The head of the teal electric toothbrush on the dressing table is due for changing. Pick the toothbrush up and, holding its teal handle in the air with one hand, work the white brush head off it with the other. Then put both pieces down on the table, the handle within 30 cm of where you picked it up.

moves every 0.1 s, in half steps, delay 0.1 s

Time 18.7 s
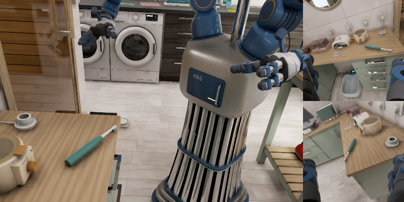C530 R452578504492534406410538521114t500428616i515570617m485570617e493494573 L566562400404523482488525596115t500572616i515429617m485429617e639482441

hold
R500504500 L500504500
R500514500e500514500 L500514500e500514500
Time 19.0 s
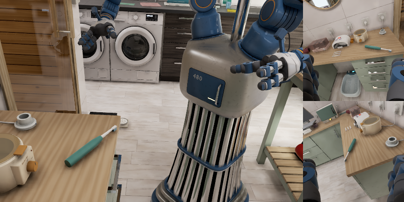C530 R452578504492534406410538521114t500428616i515570617m485570617e493494573 L566562400404523482488525596115t500572616i515429617m485429617e639482441

R500526500e502528499 L500526500e501528502
R501538502e500538500 L501538502e500540500
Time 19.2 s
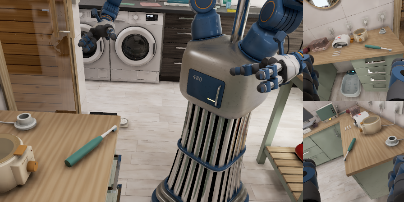C530 R452580504492534406410538521114t500428616i515570617m485570617e493496573 L566565400404523482488525596115t500572616i515429617m485429617e639484440

R501548502e496546501 L501548502e500546494
R500548500e496546501 L500548500e500546494
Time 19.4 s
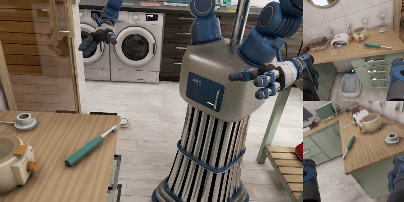C530 R452585504492534406410538521114t500428616i515570617m485570617e493500573 L566570400404523482488525596115t500572616i515429617m485429617e639488440

R500540500e500540500 L500542500e499542498
R502538499e502538499 L502538499e501538502
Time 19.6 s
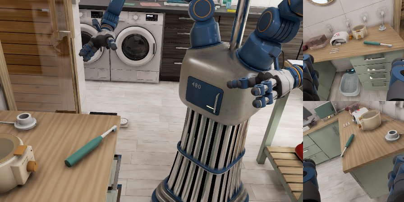C530 R452591504492534406410538521114t500428616i515570617m485570617e493506573 L566575400404523482488525596115t500572616i515429617m485429617e639493440

R503540501e500542500 L503540501e500540500
R500540500e500540500 L500540500e500540500
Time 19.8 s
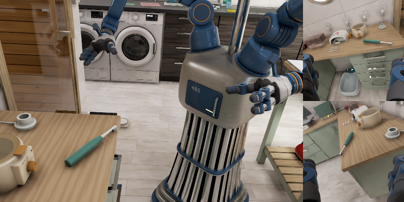C530 R452595503492534406410538521114t500428616i515570617m485570617e493510573 L566580400404523482488525596115t500572616i515429617m485429617e639498440

R500538500e500540500 L498538501e500538500
R500538500e500538500 L500538500e500538500
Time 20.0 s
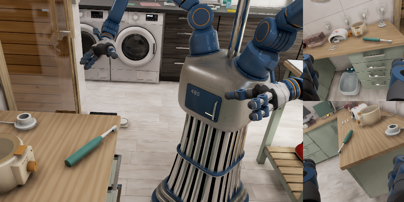C530 R452600504492534406410538521114t500428616i515570617m485570617e493515573 L566584400404523482488525596115t500572616i515429617m485429617e639502440

R501538502e500538500 L501538502e500538500
R501538502e500538500 L501536502e501538502
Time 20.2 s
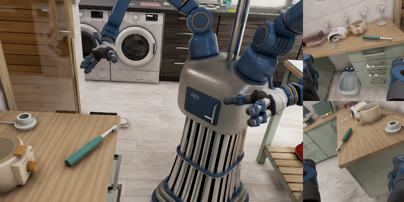C530 R452604504492534406410538521114t500428616i515570617m485570617e492519573 L566589400404523482488525596115t500572616i515429617m485429617e639507440

R500536500e502536499 L500534500e499536504
R500528500e506532500 L502528499e499532509
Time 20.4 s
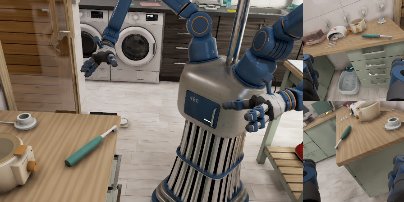C530 R452608504492534406410538521114t500428616i515570617m485570617e492523573 L566593400404523482488525596115t500572616i515429617m485429617e639511440

R502516499e506520500 L502516499e501522508
hold
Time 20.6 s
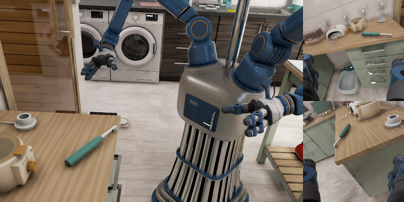C530 R452611504492534406410538521114t500428616i515570617m485570617e493527573 L566596400404523482488525596115t500572616i515429617m485429617e639515440

L500500500
hold
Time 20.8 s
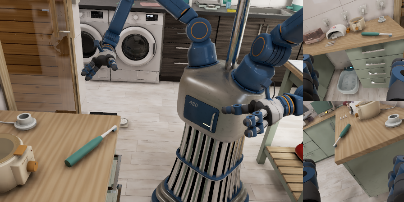C530 R452611504492534406410538521114t500428616i515570617m485570617e494528573 L566595400404523482488525596115t500572616i515429617m485429617e639516441

hold
hold
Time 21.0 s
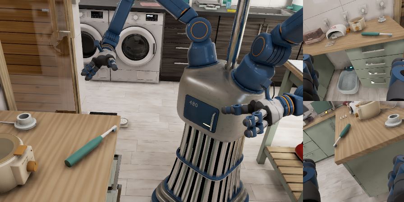C530 R452611503492534406410538521114t500428616i515570617m485570617e493528573 L566596400404523482488525596115t500572616i515429617m485429617e639516441

R506496475507502502500t500504500i500495500m500495500 Lt500496500i500505500m500505500
R513492445516504503500t500510500i500489500m500489500 Lt500489500i500511500m500511500
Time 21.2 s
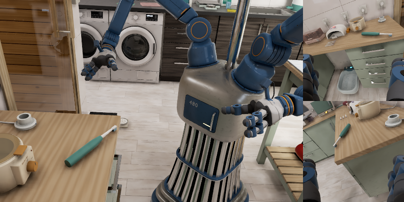C530 R452612503492534406410538522114t500428616i515570617m485570617e493528573 L566596400404523482488525596115t500572616i515429617m485429617e639516441

R519490418523506507500t500511500i500488500m500488500 Lt500488500i500512500m500512500
R520490403528508507500t500511499i500490499m500490499 Lt500489499i500511499m500511499
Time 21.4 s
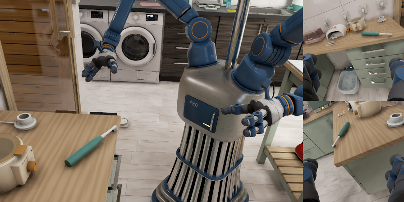C530 R454611495490541409410535526107t500434617i515563618m485563618e495525570 L566596400404523482488525596107t500566617i515436618m485436618e639516441

R522490397528508507500t500510499i500490499m500490499 Lt500490499i500510499m500510499
R522490397528508507500t500511500i500489500m500489500 Lt500489500i500511500m500511500
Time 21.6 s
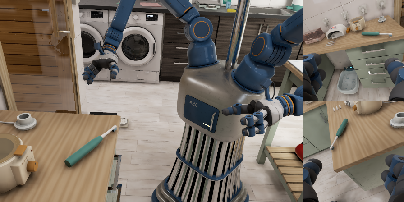C530 R456609484486550415410529532094t500440616i515557618m485557618e497522565 L566596400404523482488525596094t500559616i515443618m485443618e639516441

R522494397530508507500t500512500i500488500m500488500 Lt500488500i500512500m500512500
R522494397530508507500t500512500i500488500m500488500 Lt500497500i500503500m500503500
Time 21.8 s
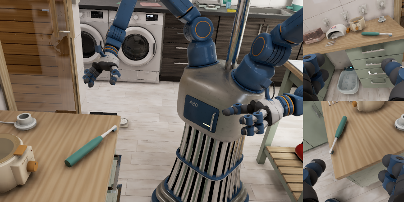C530 R458609472482559421410523537083t500446616i515552617m485552617e498520559 L566596400404523482488525596083t500554616i515448617m485448617e639516441

R520496398532508506500t500511500i500488500m500488500 Lt500488500i500510500m500510500
R520500396532508506500t500512500i500488500m500488500 Lt500497500i500503500m500503500
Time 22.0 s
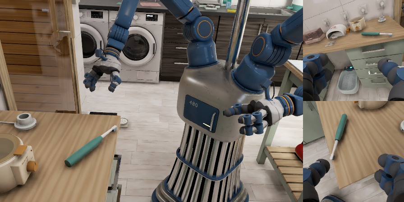C530 R461608460478567429411516542070t500453616i515545617m485545617e499519551 L566596400404523482488525596075t500550616i515452617m485452617e639516441

R515502396530508507500t500512500i500488500m500488500 Lt500493500i500505500m500505500
R513506396530506507500t500505500i500497500m500497500 Lt500483497i500514498m500514498
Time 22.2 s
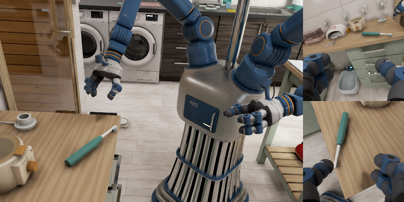C530 R463608448475574438412509546057t500459616i515539618m485539618e500520542 L566596400404523482488525596067t500545616i515456617m485456617e639516441

R512512397529506505500t500508498i500493499m500493499 Lt500500499i500501500m500501500
R508520398529506505500t500503500i500497500m500497500 Lt500503500
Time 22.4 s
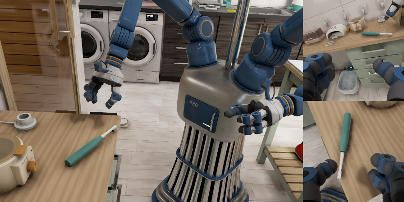C530 R464609437472581448413502549050t500463616i515535618m485535618e499525532 L566596400404523482488525596056t500539616i515461617m485461617e639516441

R503532402530506507500t500506499i500495499m500495499
R498542412529506505500t500515495i500488496m500488496
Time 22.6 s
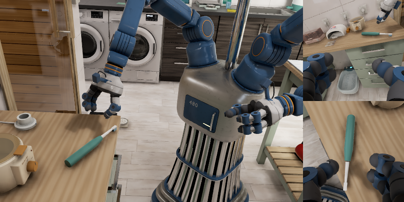C530 R465612425470586458414495550044t500466616i515533617m485533617e499532520 L566596400404523482488525596060t500542616i515459617m485459617e639516441

R492546439523506505500t500503499i500498499m500498499
R487542468516504503500t500510497i500491498m500491498
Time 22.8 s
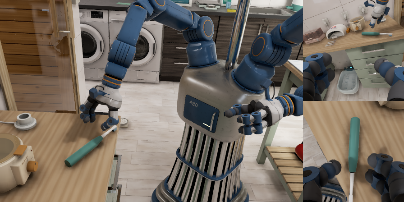C530 R465617416468589468415488551033t500472614i515528616m485528616e501543507 L566596400404523482488525596064t500544616i515457617m485457617e639516441

R490524489t500494502i500503502m500503502
R497508497503500501500
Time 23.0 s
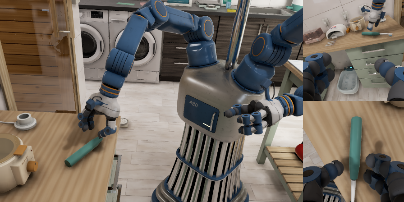C530 R464621413468591473416485552029t500475613i515526616m485526616e504551500 L566596400404523482488525596065t500545616i515457617m485457617e639516441

R498498501
Ri500503501m500503501
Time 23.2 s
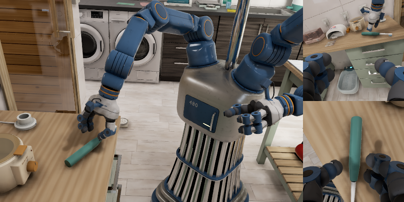C530 R463621413467591474416484551035t500471615i515528617m485528617e504553499 L566596400404523482488525596065t500545616i515457617m485457617e639516441

hold
L501500502
hold
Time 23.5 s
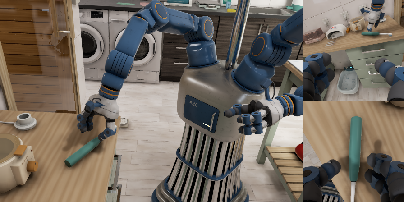C530 R463621413467591473416484551039t500468615i515530617m485530617e504553499 L566596400404523482488525596065t500545616i515457617m485457617e639516441

hold
hold
R493520498
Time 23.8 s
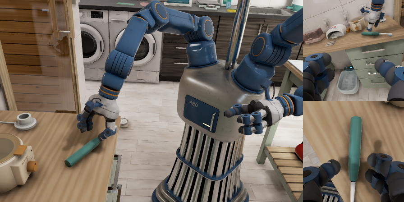C530 R463621413467591473416484551039t500468615i515530617m485530617e504553499 L566596400404523482488525596065t500545616i515457617m485457617e639516441

R485540492
R481550487
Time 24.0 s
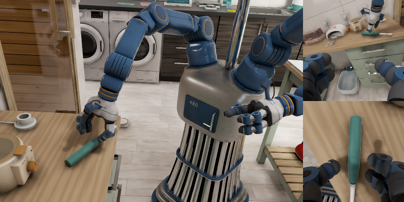C530 R462625413467591474416484551039t500468615i515530617m485530617e504554498 L566596400404523482488525596065t500545616i515457617m485457617e639516441

R481546487t500501501i500499500m500499500
R487536492t500502499i500497499m500497499
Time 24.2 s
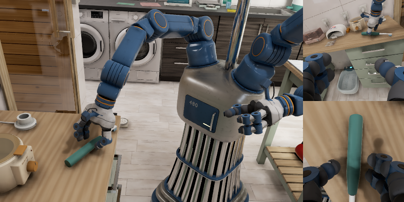C530 R460630411467591474416484551039t500468615i515530617m485530617e504560496 L566596400404523482488525596065t500545616i515457617m485457617e639516441

R490524495t500501500i500497500m500497500
R494514496t500506500i500492500m500492500
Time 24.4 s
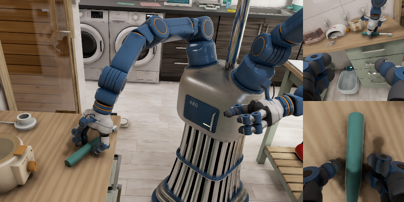C530 R459634410467591474416484551037t500469615i515529617m485529617e505565494 L566596400404523482488525596065t500545616i515457617m485457617e639516441

R497508499t500510501i500489500m500489500
Rt500510501i500495500m500495500
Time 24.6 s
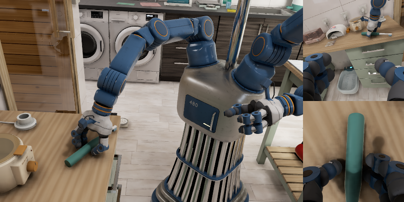C530 R458634410467591473416485551032t500472615i515526618m485526618e505568494 L566596400404523482488525596065t500545616i515457617m485457617e639516441

Rt500504501i500494500m500494500
Rt500503500i500498500m500499500
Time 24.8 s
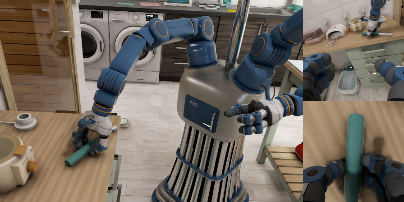C530 R458634409467591473416485551021t500478616i515522618m485522618e505568494 L566596400404523482488525596065t500545616i515457617m485457617e639516441

Rt500503498i500495498m500495498
R499506503t500509495i500492496m500491496 L496500501502500499500t500497500i500503500m500503500
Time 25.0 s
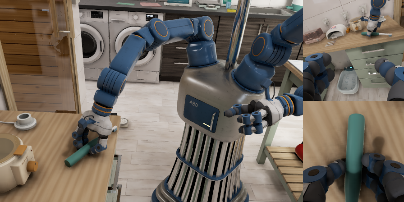C530 R458634409467590473416485551021t500478616i515521618m485522618e505568494 L566596400404523482488525596065t500545616i515457617m485457617e639516441

R499494503t500514491i500487493m500486493 L480500511510500499500t500492500i500508500m500508500
R497478505499500498500t500516490i500486492m500485492 L461500522518500498500t500488500i500512500m500512500
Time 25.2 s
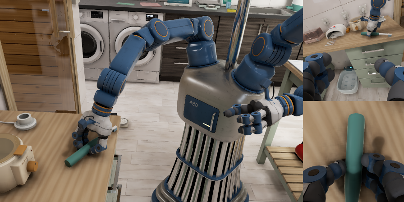C530 R458634410467591473416485551018t500479615i515520617m485520617e505568494 L565596400404523482488524596064t500544616i515458617m485458617e639516441

R499470503492498494500 L443502530527500497500t500488500i500512500m500512500
R499470504488496489500t500512493i500490494m501489494 L431504538532500495500t500488500i500512500m500512500
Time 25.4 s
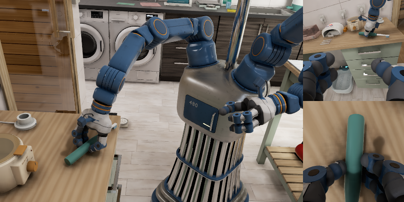C530 R458632410468591472415486551017t500480615i515519617m484519617e505567494 L560596403405526484488515598051t500537616i515464618m485464618e638515441

R500474506486496484500t500513492i500489494m501488493 L427506541534500495500t500488500i500513500m500513500
R498472507483496482500t500515490i500487492m501486492 L425504540536500494500t500496499i500503499m500503499
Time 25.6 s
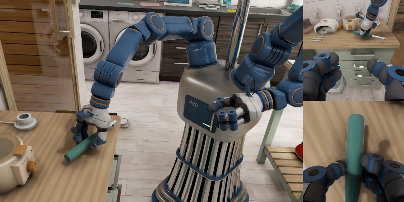C530 R458629410473591467414493550017t500479615i515519617m484519617e502564497 L552597407405529488488503599038t500531616i515470618m485470618e635515441

R497472510485496482500t500518488i500485491m500484490 L425504540536500494500t500488495i500510496m500510496
R498474511485496482500t500519487i500484490m501483490e475488532 L427506540535498492500t500496500i500504500m500504500
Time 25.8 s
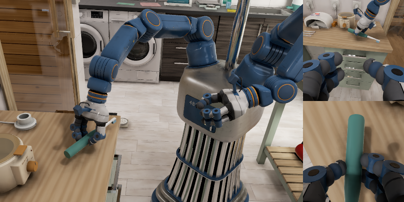C530 R457626411480590461413502549017t500480614i515519617m484519617e499562501 L543598412406533492488489599030t500527616i515474617m485474617e631515440

R498476511485496482500t500520486i500483489m501482489e475492534 L427506540535496492500t500494498i500505499m500505499
R498476513485496480500e474496536 L427506540535496490500t500489494i500510496m500510496
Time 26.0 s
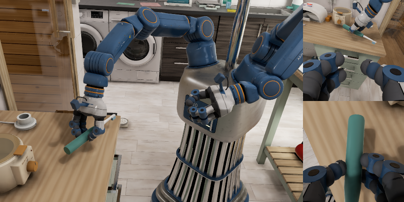C530 R457623412487589456413511548016t500480614i515519616m484519616e496560505 L535598416407537496486476596022t500522614i515478616m485478616e628516439

R496476518485494480500 L427506540535496490500t500500502i500502501m500502501
R496480520485494482500 L427508540535496490500t500495498i500505498m500505498
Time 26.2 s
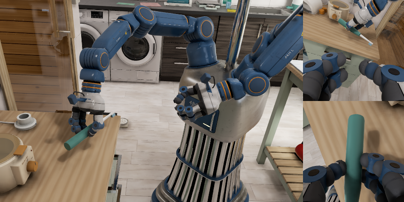C530 R457621414495587450413521545016t500480614i516519616m485519616e493560509 L526599421409541500484463592014t500518612i515482615m485482615e623517437

R494482521485496482500 L427508540533496491500t500505504i500497503m500497503
R494484521485496482500 L426508538532494489500
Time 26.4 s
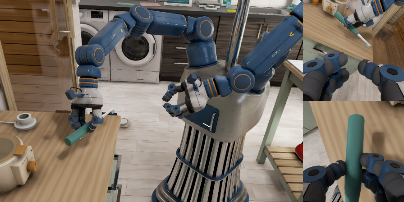C530 R456619416502584445414529542016t500480614i516519616m485519616e490560513 L518600425410544504481452586013t500518613i515482616m485482616e619519435

R495488523487494481500 L426508538533494487500i500497502m500497502
R494490525487494479500 L427510540533494487500
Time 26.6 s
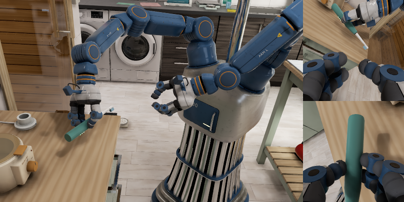C530 R455617419508580441416537539016t500480614i516519616m485519616e487562518 L510601429412547508477442578017t500520615i515481617m485481617e614521433

R494492525487496479500e477536537 L426512538532492487500
R494492527487494481500e478542535 L426514538532492487500e462562462
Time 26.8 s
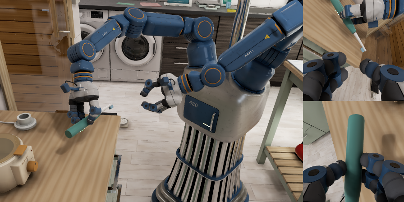C530 R455616421516576437418546535016t500480614i516519616m485519616e485564521 L501603434415550512471434570019t500521616i515480617m485480617e609525431

R493496528487494481500e484538529 L426516536531492485500
R494498525487494481500e487538523 L428516531531490485500e457580466
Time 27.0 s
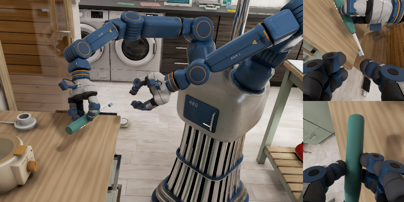C530 R454616425523571434421553531016t500480614i516519616m485519616e482569525 L493605438417554516465428560019t500522616i515480617m485480617e604531427

R497498522487494481500e491538518 L431518532531490485500e439554489
R495498523490496482500e494534513 L432522536529492486500e433544502
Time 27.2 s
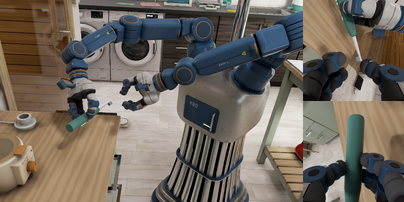C530 R453616427529566431425560526016t500480614i516519616m485519616e481573528 L485606441420556520459424550019t500522616i515480618m485480618e599541423

R498500518494496487500e496528508 L448524526523494488500e443536507
R499500511495498491500e497518503 L465520514516494490500
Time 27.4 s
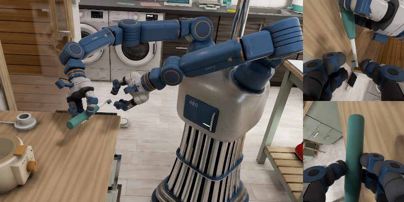C530 R452616430534562429428566523016t500480614i516519616m485519616e480577530 L477609445422558524453421540019t500522616i515480618m485480618e592546423

L483508506507496496500
hold
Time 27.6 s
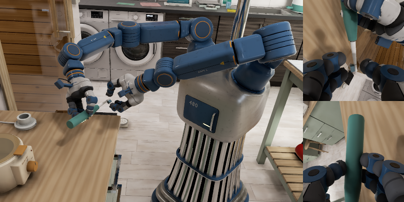C530 R452616430536560428430568521016t500480614i516519616m485519616e480579530 L474611446424560525450421535019t500522616i515480618m485480618e587549424

hold
hold
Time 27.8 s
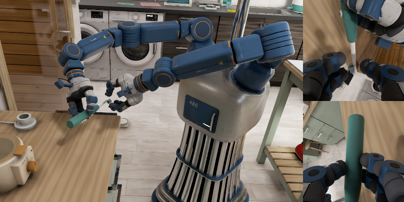C530 R452616430536560428430568521016t500480614i516519616m485519616e480579531 L474611446424560525450421535019t500522616i515480618m485480618e586550424

hold
hold
hold
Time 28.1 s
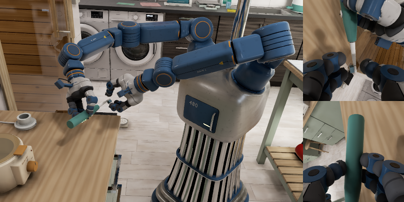C530 R452616430536560428430568521016t500480614i516519616m485519616e480579531 L474611446424560525450421535019t500522616i515480618m485480618e586549424

R503498501
hold
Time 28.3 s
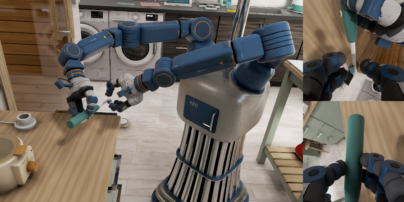C530 R452616430536560428430568521016t500480614i516519616m485519616e480579531 L474611446424560525450421535019t500522616i515480618m485480618e586549424

hold
L487510506502500499500
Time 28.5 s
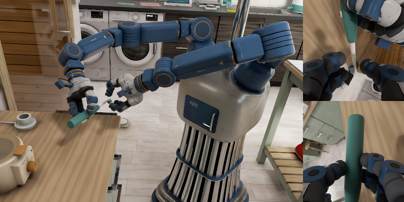C530 R452616430536560428430568521016t500480614i516519616m485519616e480579531 L474611446424560525450421535019t500522616i515480618m485480618e586549424

L472520512504498499500
L466526512504498499500
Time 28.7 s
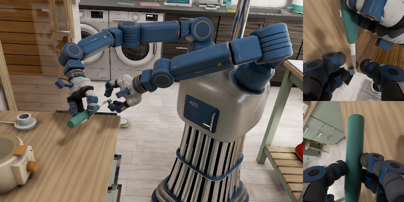C530 R453616430536560428430568521016t500480614i516519616m485519616e480579531 L472613447424560526449421534019t500522616i515480618m485480618e585551424

L468524511i500501500m500501500
Ri499483490 L475518508t500497499i500503499m500503499
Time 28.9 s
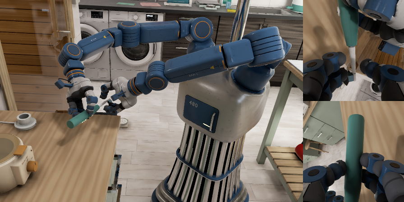C530 R452616430536560428430568521016t500480614i516519616m485519616e480579531 L468616448424560526449421533019t500522616i515480618m485480618e581553425

L484512508t500498500i500502500m500502500
L491506505t500495498i500504498m500504498
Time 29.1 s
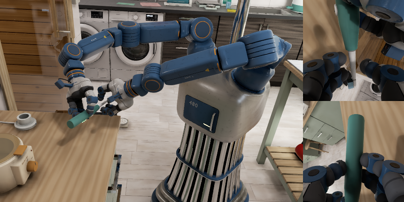C530 R453616430536560428430568521016t500480614i515519616m485519616e480579531 L465618449424560526449421533017t500521616i515481617m485481617e578556426

Lt500501500i500500501m500500501
Lt500501500i500500501m500500501
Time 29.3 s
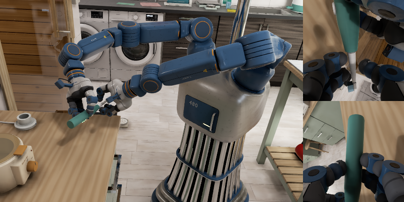C530 R452616430536560428430568521016t500480614i515519616m485519616e480579531 L464618450424560526449421533014t500519615i515482617m485482617e577556427

Lt500499501i500501501m500501501
Lt500497501i500505500m500505500
Lt500496501i500507501m500507501
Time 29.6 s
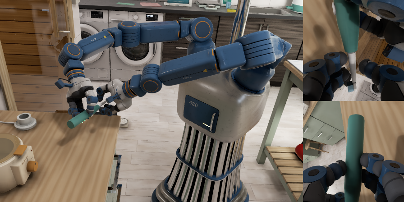C530 R452616430536560428430568521016t500480614i515519616m485519616e480579531 L464618450424560526449421533015t500519616i515482618m485482618e577556427

Lt500495500
Lt500497498i500503498m500503498
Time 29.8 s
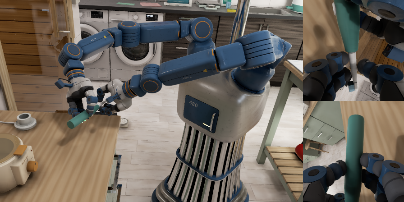C530 R452616430536560428430568521016t500480614i515519616m485519616e480579531 L464618450424560526449421533009t500517616i515485619m485485619e577556427

Lt500493495i500507494m500506494
R502498499 Lt500491493i500509493m500507493
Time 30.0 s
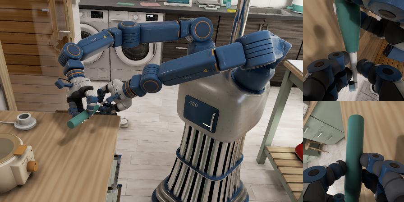C530 R452616430536560428430568521016t500480614i515519616m485519616e480579531 L464618450424560526449421533007t500516616i515486619m485487618e577556427

Lt500491494
Lt500488492i500512492m500510494
Lt500483487i500517487m500515490
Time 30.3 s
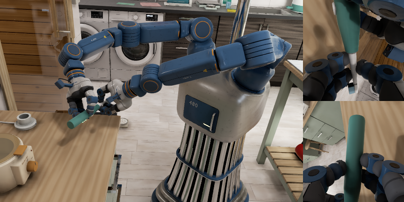C530 R453616430536560429430568521016t500480614i515519616m484519616e480579531 L464618449424560526449421533004t500514614i515486617m485488616e577556427

Lt500481485i500519486m500516489
hold
Li500519486
L503498501m500516488
L503498501500500500500
hold
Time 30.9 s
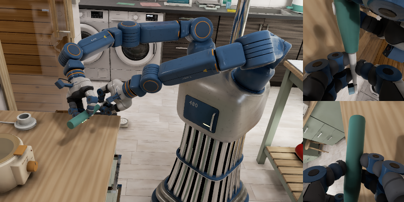C530 R453616430536560429430568522016t500480614i515519616m484519616e480579531 L464618450424560526449421533003t500513613i515487617m485489616e577556427

hold
L504498505
L506498511
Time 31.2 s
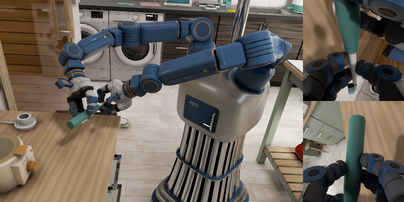C530 R453616430536560428430568522016t500480614i515519616m484518616e480579531 L464618450424560526449421532003t500513613i515487617m485489616e577556427

L507500515
L508500516
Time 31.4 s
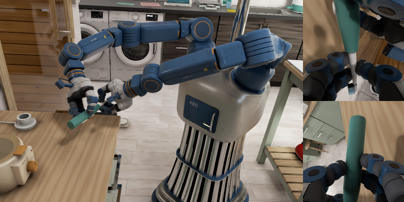C530 R453616431536560429430568522016t500480614i514519616m483518616e480579531 L465618450424560525449421532003t500513613i516487617m485489616e577555427

L509500520
L508500518
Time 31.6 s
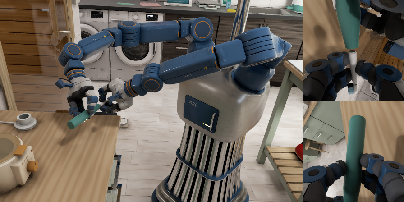C530 R452616430536560428430568522016t500480614i515519616m484518616e480579531 L466619452424560526449421532003t500513613i515487617m485489616e577554428

L507500515
L506500513
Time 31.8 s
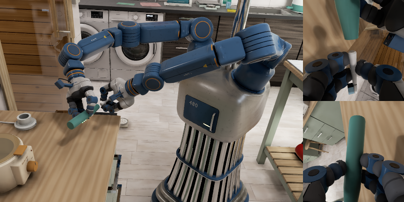C530 R452616430536560428430568521016t500480614i515519616m484518616e480579531 L466619454424560526449421533003t500513613i515487617m485489616e576552429

L504500513
Rm503483490 L504500513
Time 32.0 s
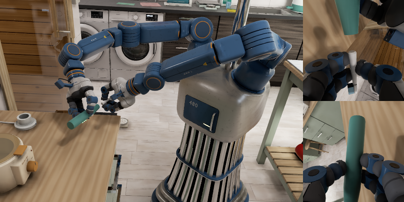C530 R452616430536560428430568521016t500480614i515519616m484518616e480579531 L467619455424560526449421533003t500513613i515487617m485489616e576551429

L504500507
hold
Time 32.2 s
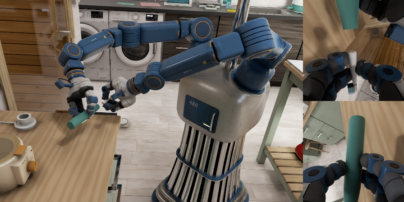C530 R453616430536560428430568521016t500480614i515519616m484518616e480579531 L467619456424560526449421533003t500513613i515487617m485489616e576550430

hold
hold
R492500503503500508500 L499500492500496494500
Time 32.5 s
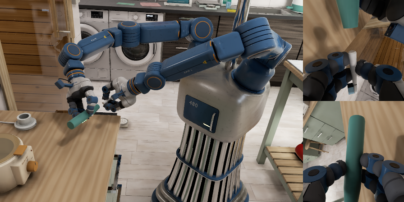C530 R453616430536560428430568521016t500480614i515519616m484519616e480579531 L468619456424560526449421533003t500513613i515487617m485489616e576549430

R482502502508500516500 L499500479498492488500i500520485m500515489
R475504502510502524500 L500500468495488485500
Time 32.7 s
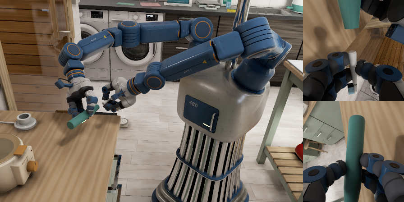C530 R452616430535561429428566522016t500480614i515519616m484519616e480578530 L467619455425561525447422532003t500513613i515487617m485489616e575549431

R471506501512504530500 L500502462495484480500e478464535
R467508503515504533500 L499502460495482479500e472464543
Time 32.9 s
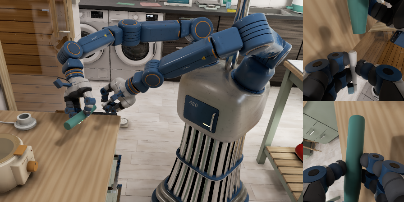C530 R449617430529567431423559525016t500480614i515519616m484519616e480576529 L467619452428566521441425531003t500513613i515487617m485488616e574546433

R467508503517502532500 L499504458494482477500e470470544
R469510502517502530500 L500508456492480477500
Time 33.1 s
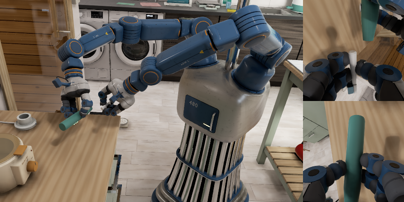C530 R445618431519574435417547529016t500480614i515519616m485519616e481573528 L467620447432572515433431528003t500513613i515487617m485488616e571542437

R471510501517500530500 L499508458493480479500
R472514503519500532500 L499512460493480479500e464494544
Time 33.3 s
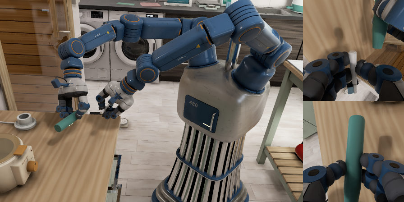C530 R442619431510580440412535532016t500480614i515519616m485519616e482571526 L467621442438578508425438524003t500513613i515487617m485488616e568540442

R473516503519500532500 L499514460491480480500e460498550
R475518502520500529500 L500518462491480480500e459508548
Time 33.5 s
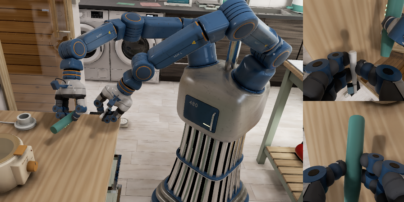C530 R439621431500584446409522534016t500480614i515519616m485519616e483569523 L467622438444583501419445519003t500513613i515487617m485488616e564539446

R475522502520500529500 L501522466491480480500e459518541
R479524501520500529500 L499526471492482484500e461522541
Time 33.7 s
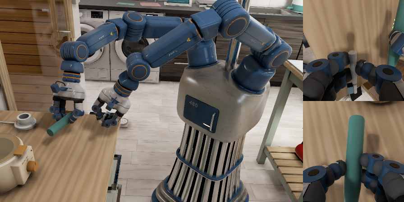C530 R436623431491588453407509535016t500480614i515518616m485519616e485568520 L466624433451587495413452515003t500513613i515487617m485488616e560540452

R485526501519500525500 L499528477493486485500e465528535
R489528499515500518500 L500528487495492491500e477524520
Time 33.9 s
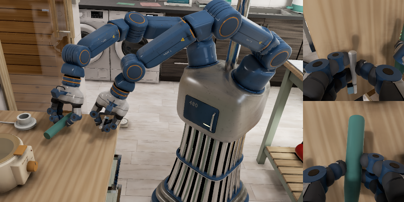C530 R433626431481590460407495535016t500480614i515518616m485519616e486568517 L466627430457590489410458510003t500513613i515487617m485488616e555543456

R492528501510500509500 L501526491e488518508
R496522501504500505500 L502520493e493512504
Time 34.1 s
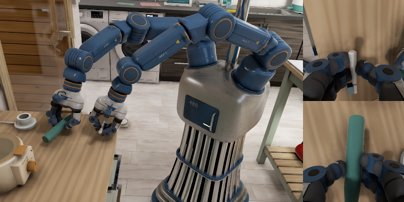C530 R432629431474590466407487535016t500480614i515518616m485519616e488569514 L466630428461591486408462507003t500513613i515487617m485488616e552546458

R501518502 L500514500
L501504502
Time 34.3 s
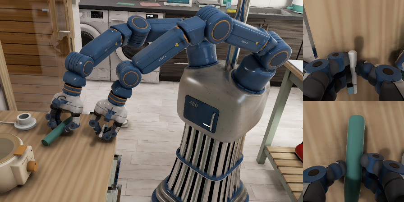C530 R431632431472590467407484534016t500480614i515518616m485519616e489571513 L466633427462591486408462507003t500513613i515487617m485488616e552547459

hold
R500498500t500519487m502483490
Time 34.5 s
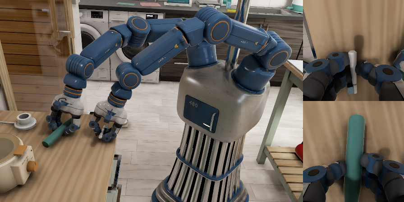C530 R431634431472590467407484534016t500480614i515518616m485519616e489571513 L466634427462591485408462507003t500513613i515487617m485488616e551548459

hold
hold
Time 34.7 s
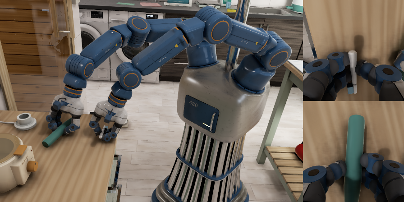C530 R431634431472590467407484534016t500480614i515518616m485519616e489571513 L466634427461591485408462507003t500513613i515487617m485488616e551548459

Rt500515491i499487493m502487493 Lt500486489i499515489m500512492
Rt500505497i500495498m501495498 Lt500495497i500506497m500504498
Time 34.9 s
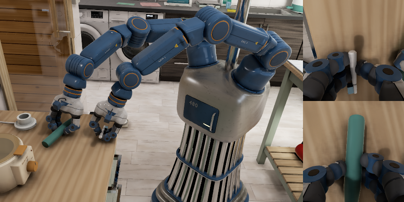C530 R431634431472590467407484534016t500480614i515518616m485519616e489571513 L466634427461591485408462507003t500513613i515487617m485488616e551548459

Rt500499500i500501500m500501500 Lt500501500i500499500m500499500
Rt500499500 Lt500501500i500499500
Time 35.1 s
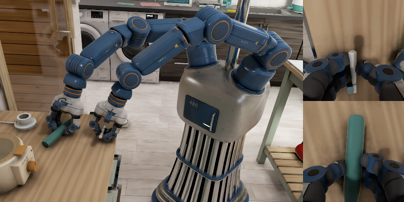C530 R431634431472590467407484534018t500479615i515518617m485519617e489571513 L466634427461591485408462507004t500514614i516487617m485487616e551548459

Rt500499500i500502500m500502500 Lt500502500i500498500m500499500
Rt500499500i500503500m500502500 Lt500502499i500498499m500498499
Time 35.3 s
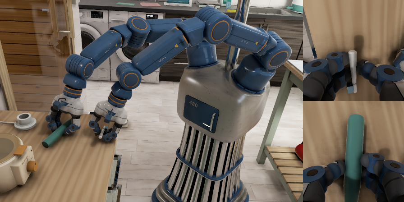C530 R431634431472590467407484534020t500477615i515520617m484521617e489571513 L466634427461591485408462507007t500515614i516485617m485486617e551548459

Rt500495500i500507500m500506500
Rt500493500i500507500m500507500 Lt500502499
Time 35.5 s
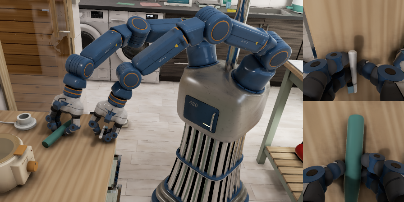C530 R431634431472590467407484534022t500477615i516521617m484522617e489571513 L466634427461591485408462507009t500516614i516484617m485486616e551548459

Rt500494500i500507500 Lt500501500i500499500
Lt500501502i500498501m500497501
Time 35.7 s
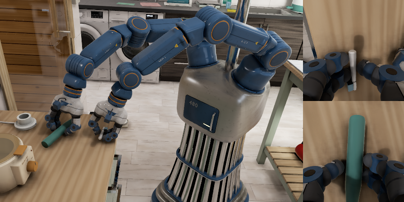C530 R431634431472590467407484534030t500473615i516525617m484525617e489571513 L466634427461591485408462507010t500517613i516484616m485485616e551548459

Rt500497501i500504501m500503501 Lt500505502i500494501m500494501
Rt500494501i500507501m500506501 L500496500t500510502i500490501m500490502
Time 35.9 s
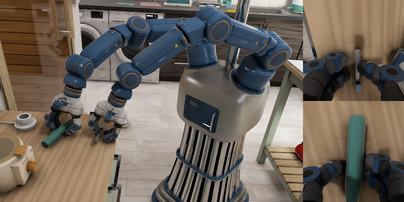C530 R431634431472590467407484534034t500471615i516527617m484528617e489571513 L466634427461591485408462507012t500518614i516483617m485484616e551548459

R503496501m500506500 L501494502m500491501
R504486505 L505484503t500507501
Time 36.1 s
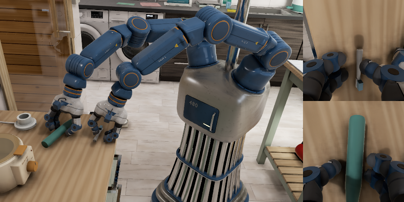C530 R431634431472590467407484534039t500468616i516530617m484530618e489571513 L466633427461591485408462507021t500523615i516478617m485479617e551548459

R508472510t500498500 L512472504m500496500e510470511
R514454516497500503500 L522454509497500505500e518444521
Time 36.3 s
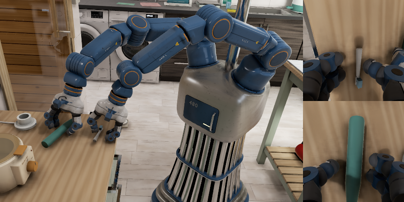C530 R432632432472590467407484534044t500466616i516533618m484533617e488570514 L467631427461591485408462507029t500527615i516475617m485475617e552546459

R517438524492500509500 L531438511495500510500e528426526
R517430532486500515500 L535430509492498520500e539418529
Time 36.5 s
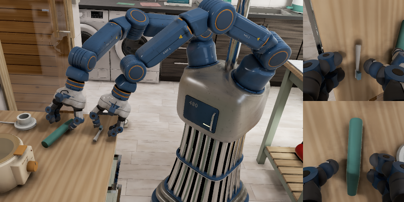C530 R433626434470589466408483535045t500465616i516534618m484533617e487565517 L470626428459590484409460508031t500527616i516474617m485474617e554541461

R518430534481500519500 L538430506490496527500e548418528
R516434535479500520500 L541432503490496527500
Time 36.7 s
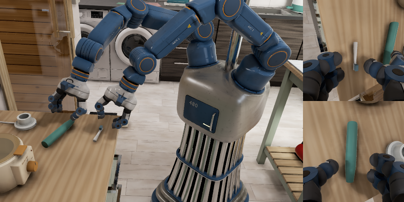C530 R435618437464584460409478536046t500465616i516534618m484534617e485555525 L474618429451585481413452508031t500527616i516474617m485474617e558531464

R515440531481500519500 L540438501489498525500
R511454526486498515500 L534454501492500520500
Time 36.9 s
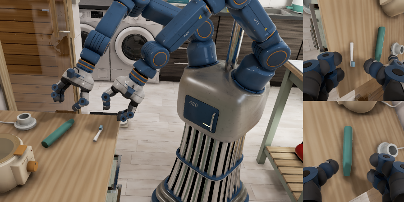C530 R436611441457578454411474538046t500465616i516534618m484534617e486545533 L478610430443579477418443509031t500528616i516474617m485474617e564523467

R506466519491498510500 L525468500494500515500
R501484510495500504500 L512484498
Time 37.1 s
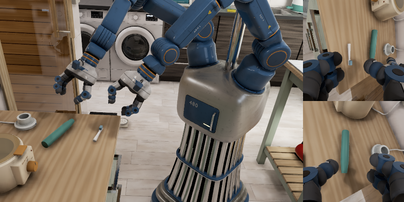C530 R438606444454573450412471539046t500465616i516534618m484534617e488538538 L482606430437574475422438511031t500528616i516474617m485474617e570517467

hold
R500500500 L500500500
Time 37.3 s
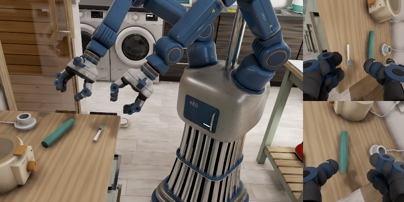C530 R438605445453572449413471539046t500465616i516534618m484534617e489536539 L483605429436572474423437512031t500528616i516474617m485474617e572516467

hold
hold
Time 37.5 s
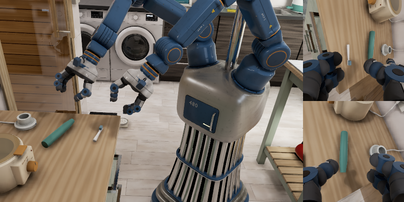C530 R438605445453572449413471539046t500465616i516534618m484534617e489536539 L483605429436573474423437512031t500528616i516474617m485474617e572516467

hold
hold
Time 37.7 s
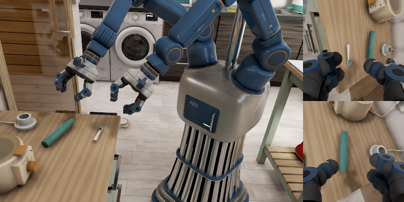C530 R438605445453572449413471539046t500465616i516534618m484534617e489536539 L483605429436573474423437511031t500528616i516474617m485474617e572516467

hold
hold
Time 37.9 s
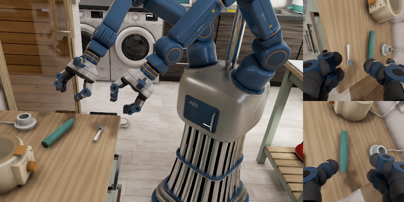C530 R438605445453572449413471539046t500465616i516534618m484534617e489536539 L483605429436573474423437511031t500528616i516474617m485474617e572516467

hold
hold
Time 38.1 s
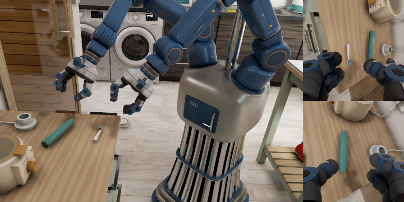C530 R438605445453572449413471539046t500465616i516534618m484534617e489536539 L483605429436573474423437511031t500528616i516474617m485474617e572516467

done
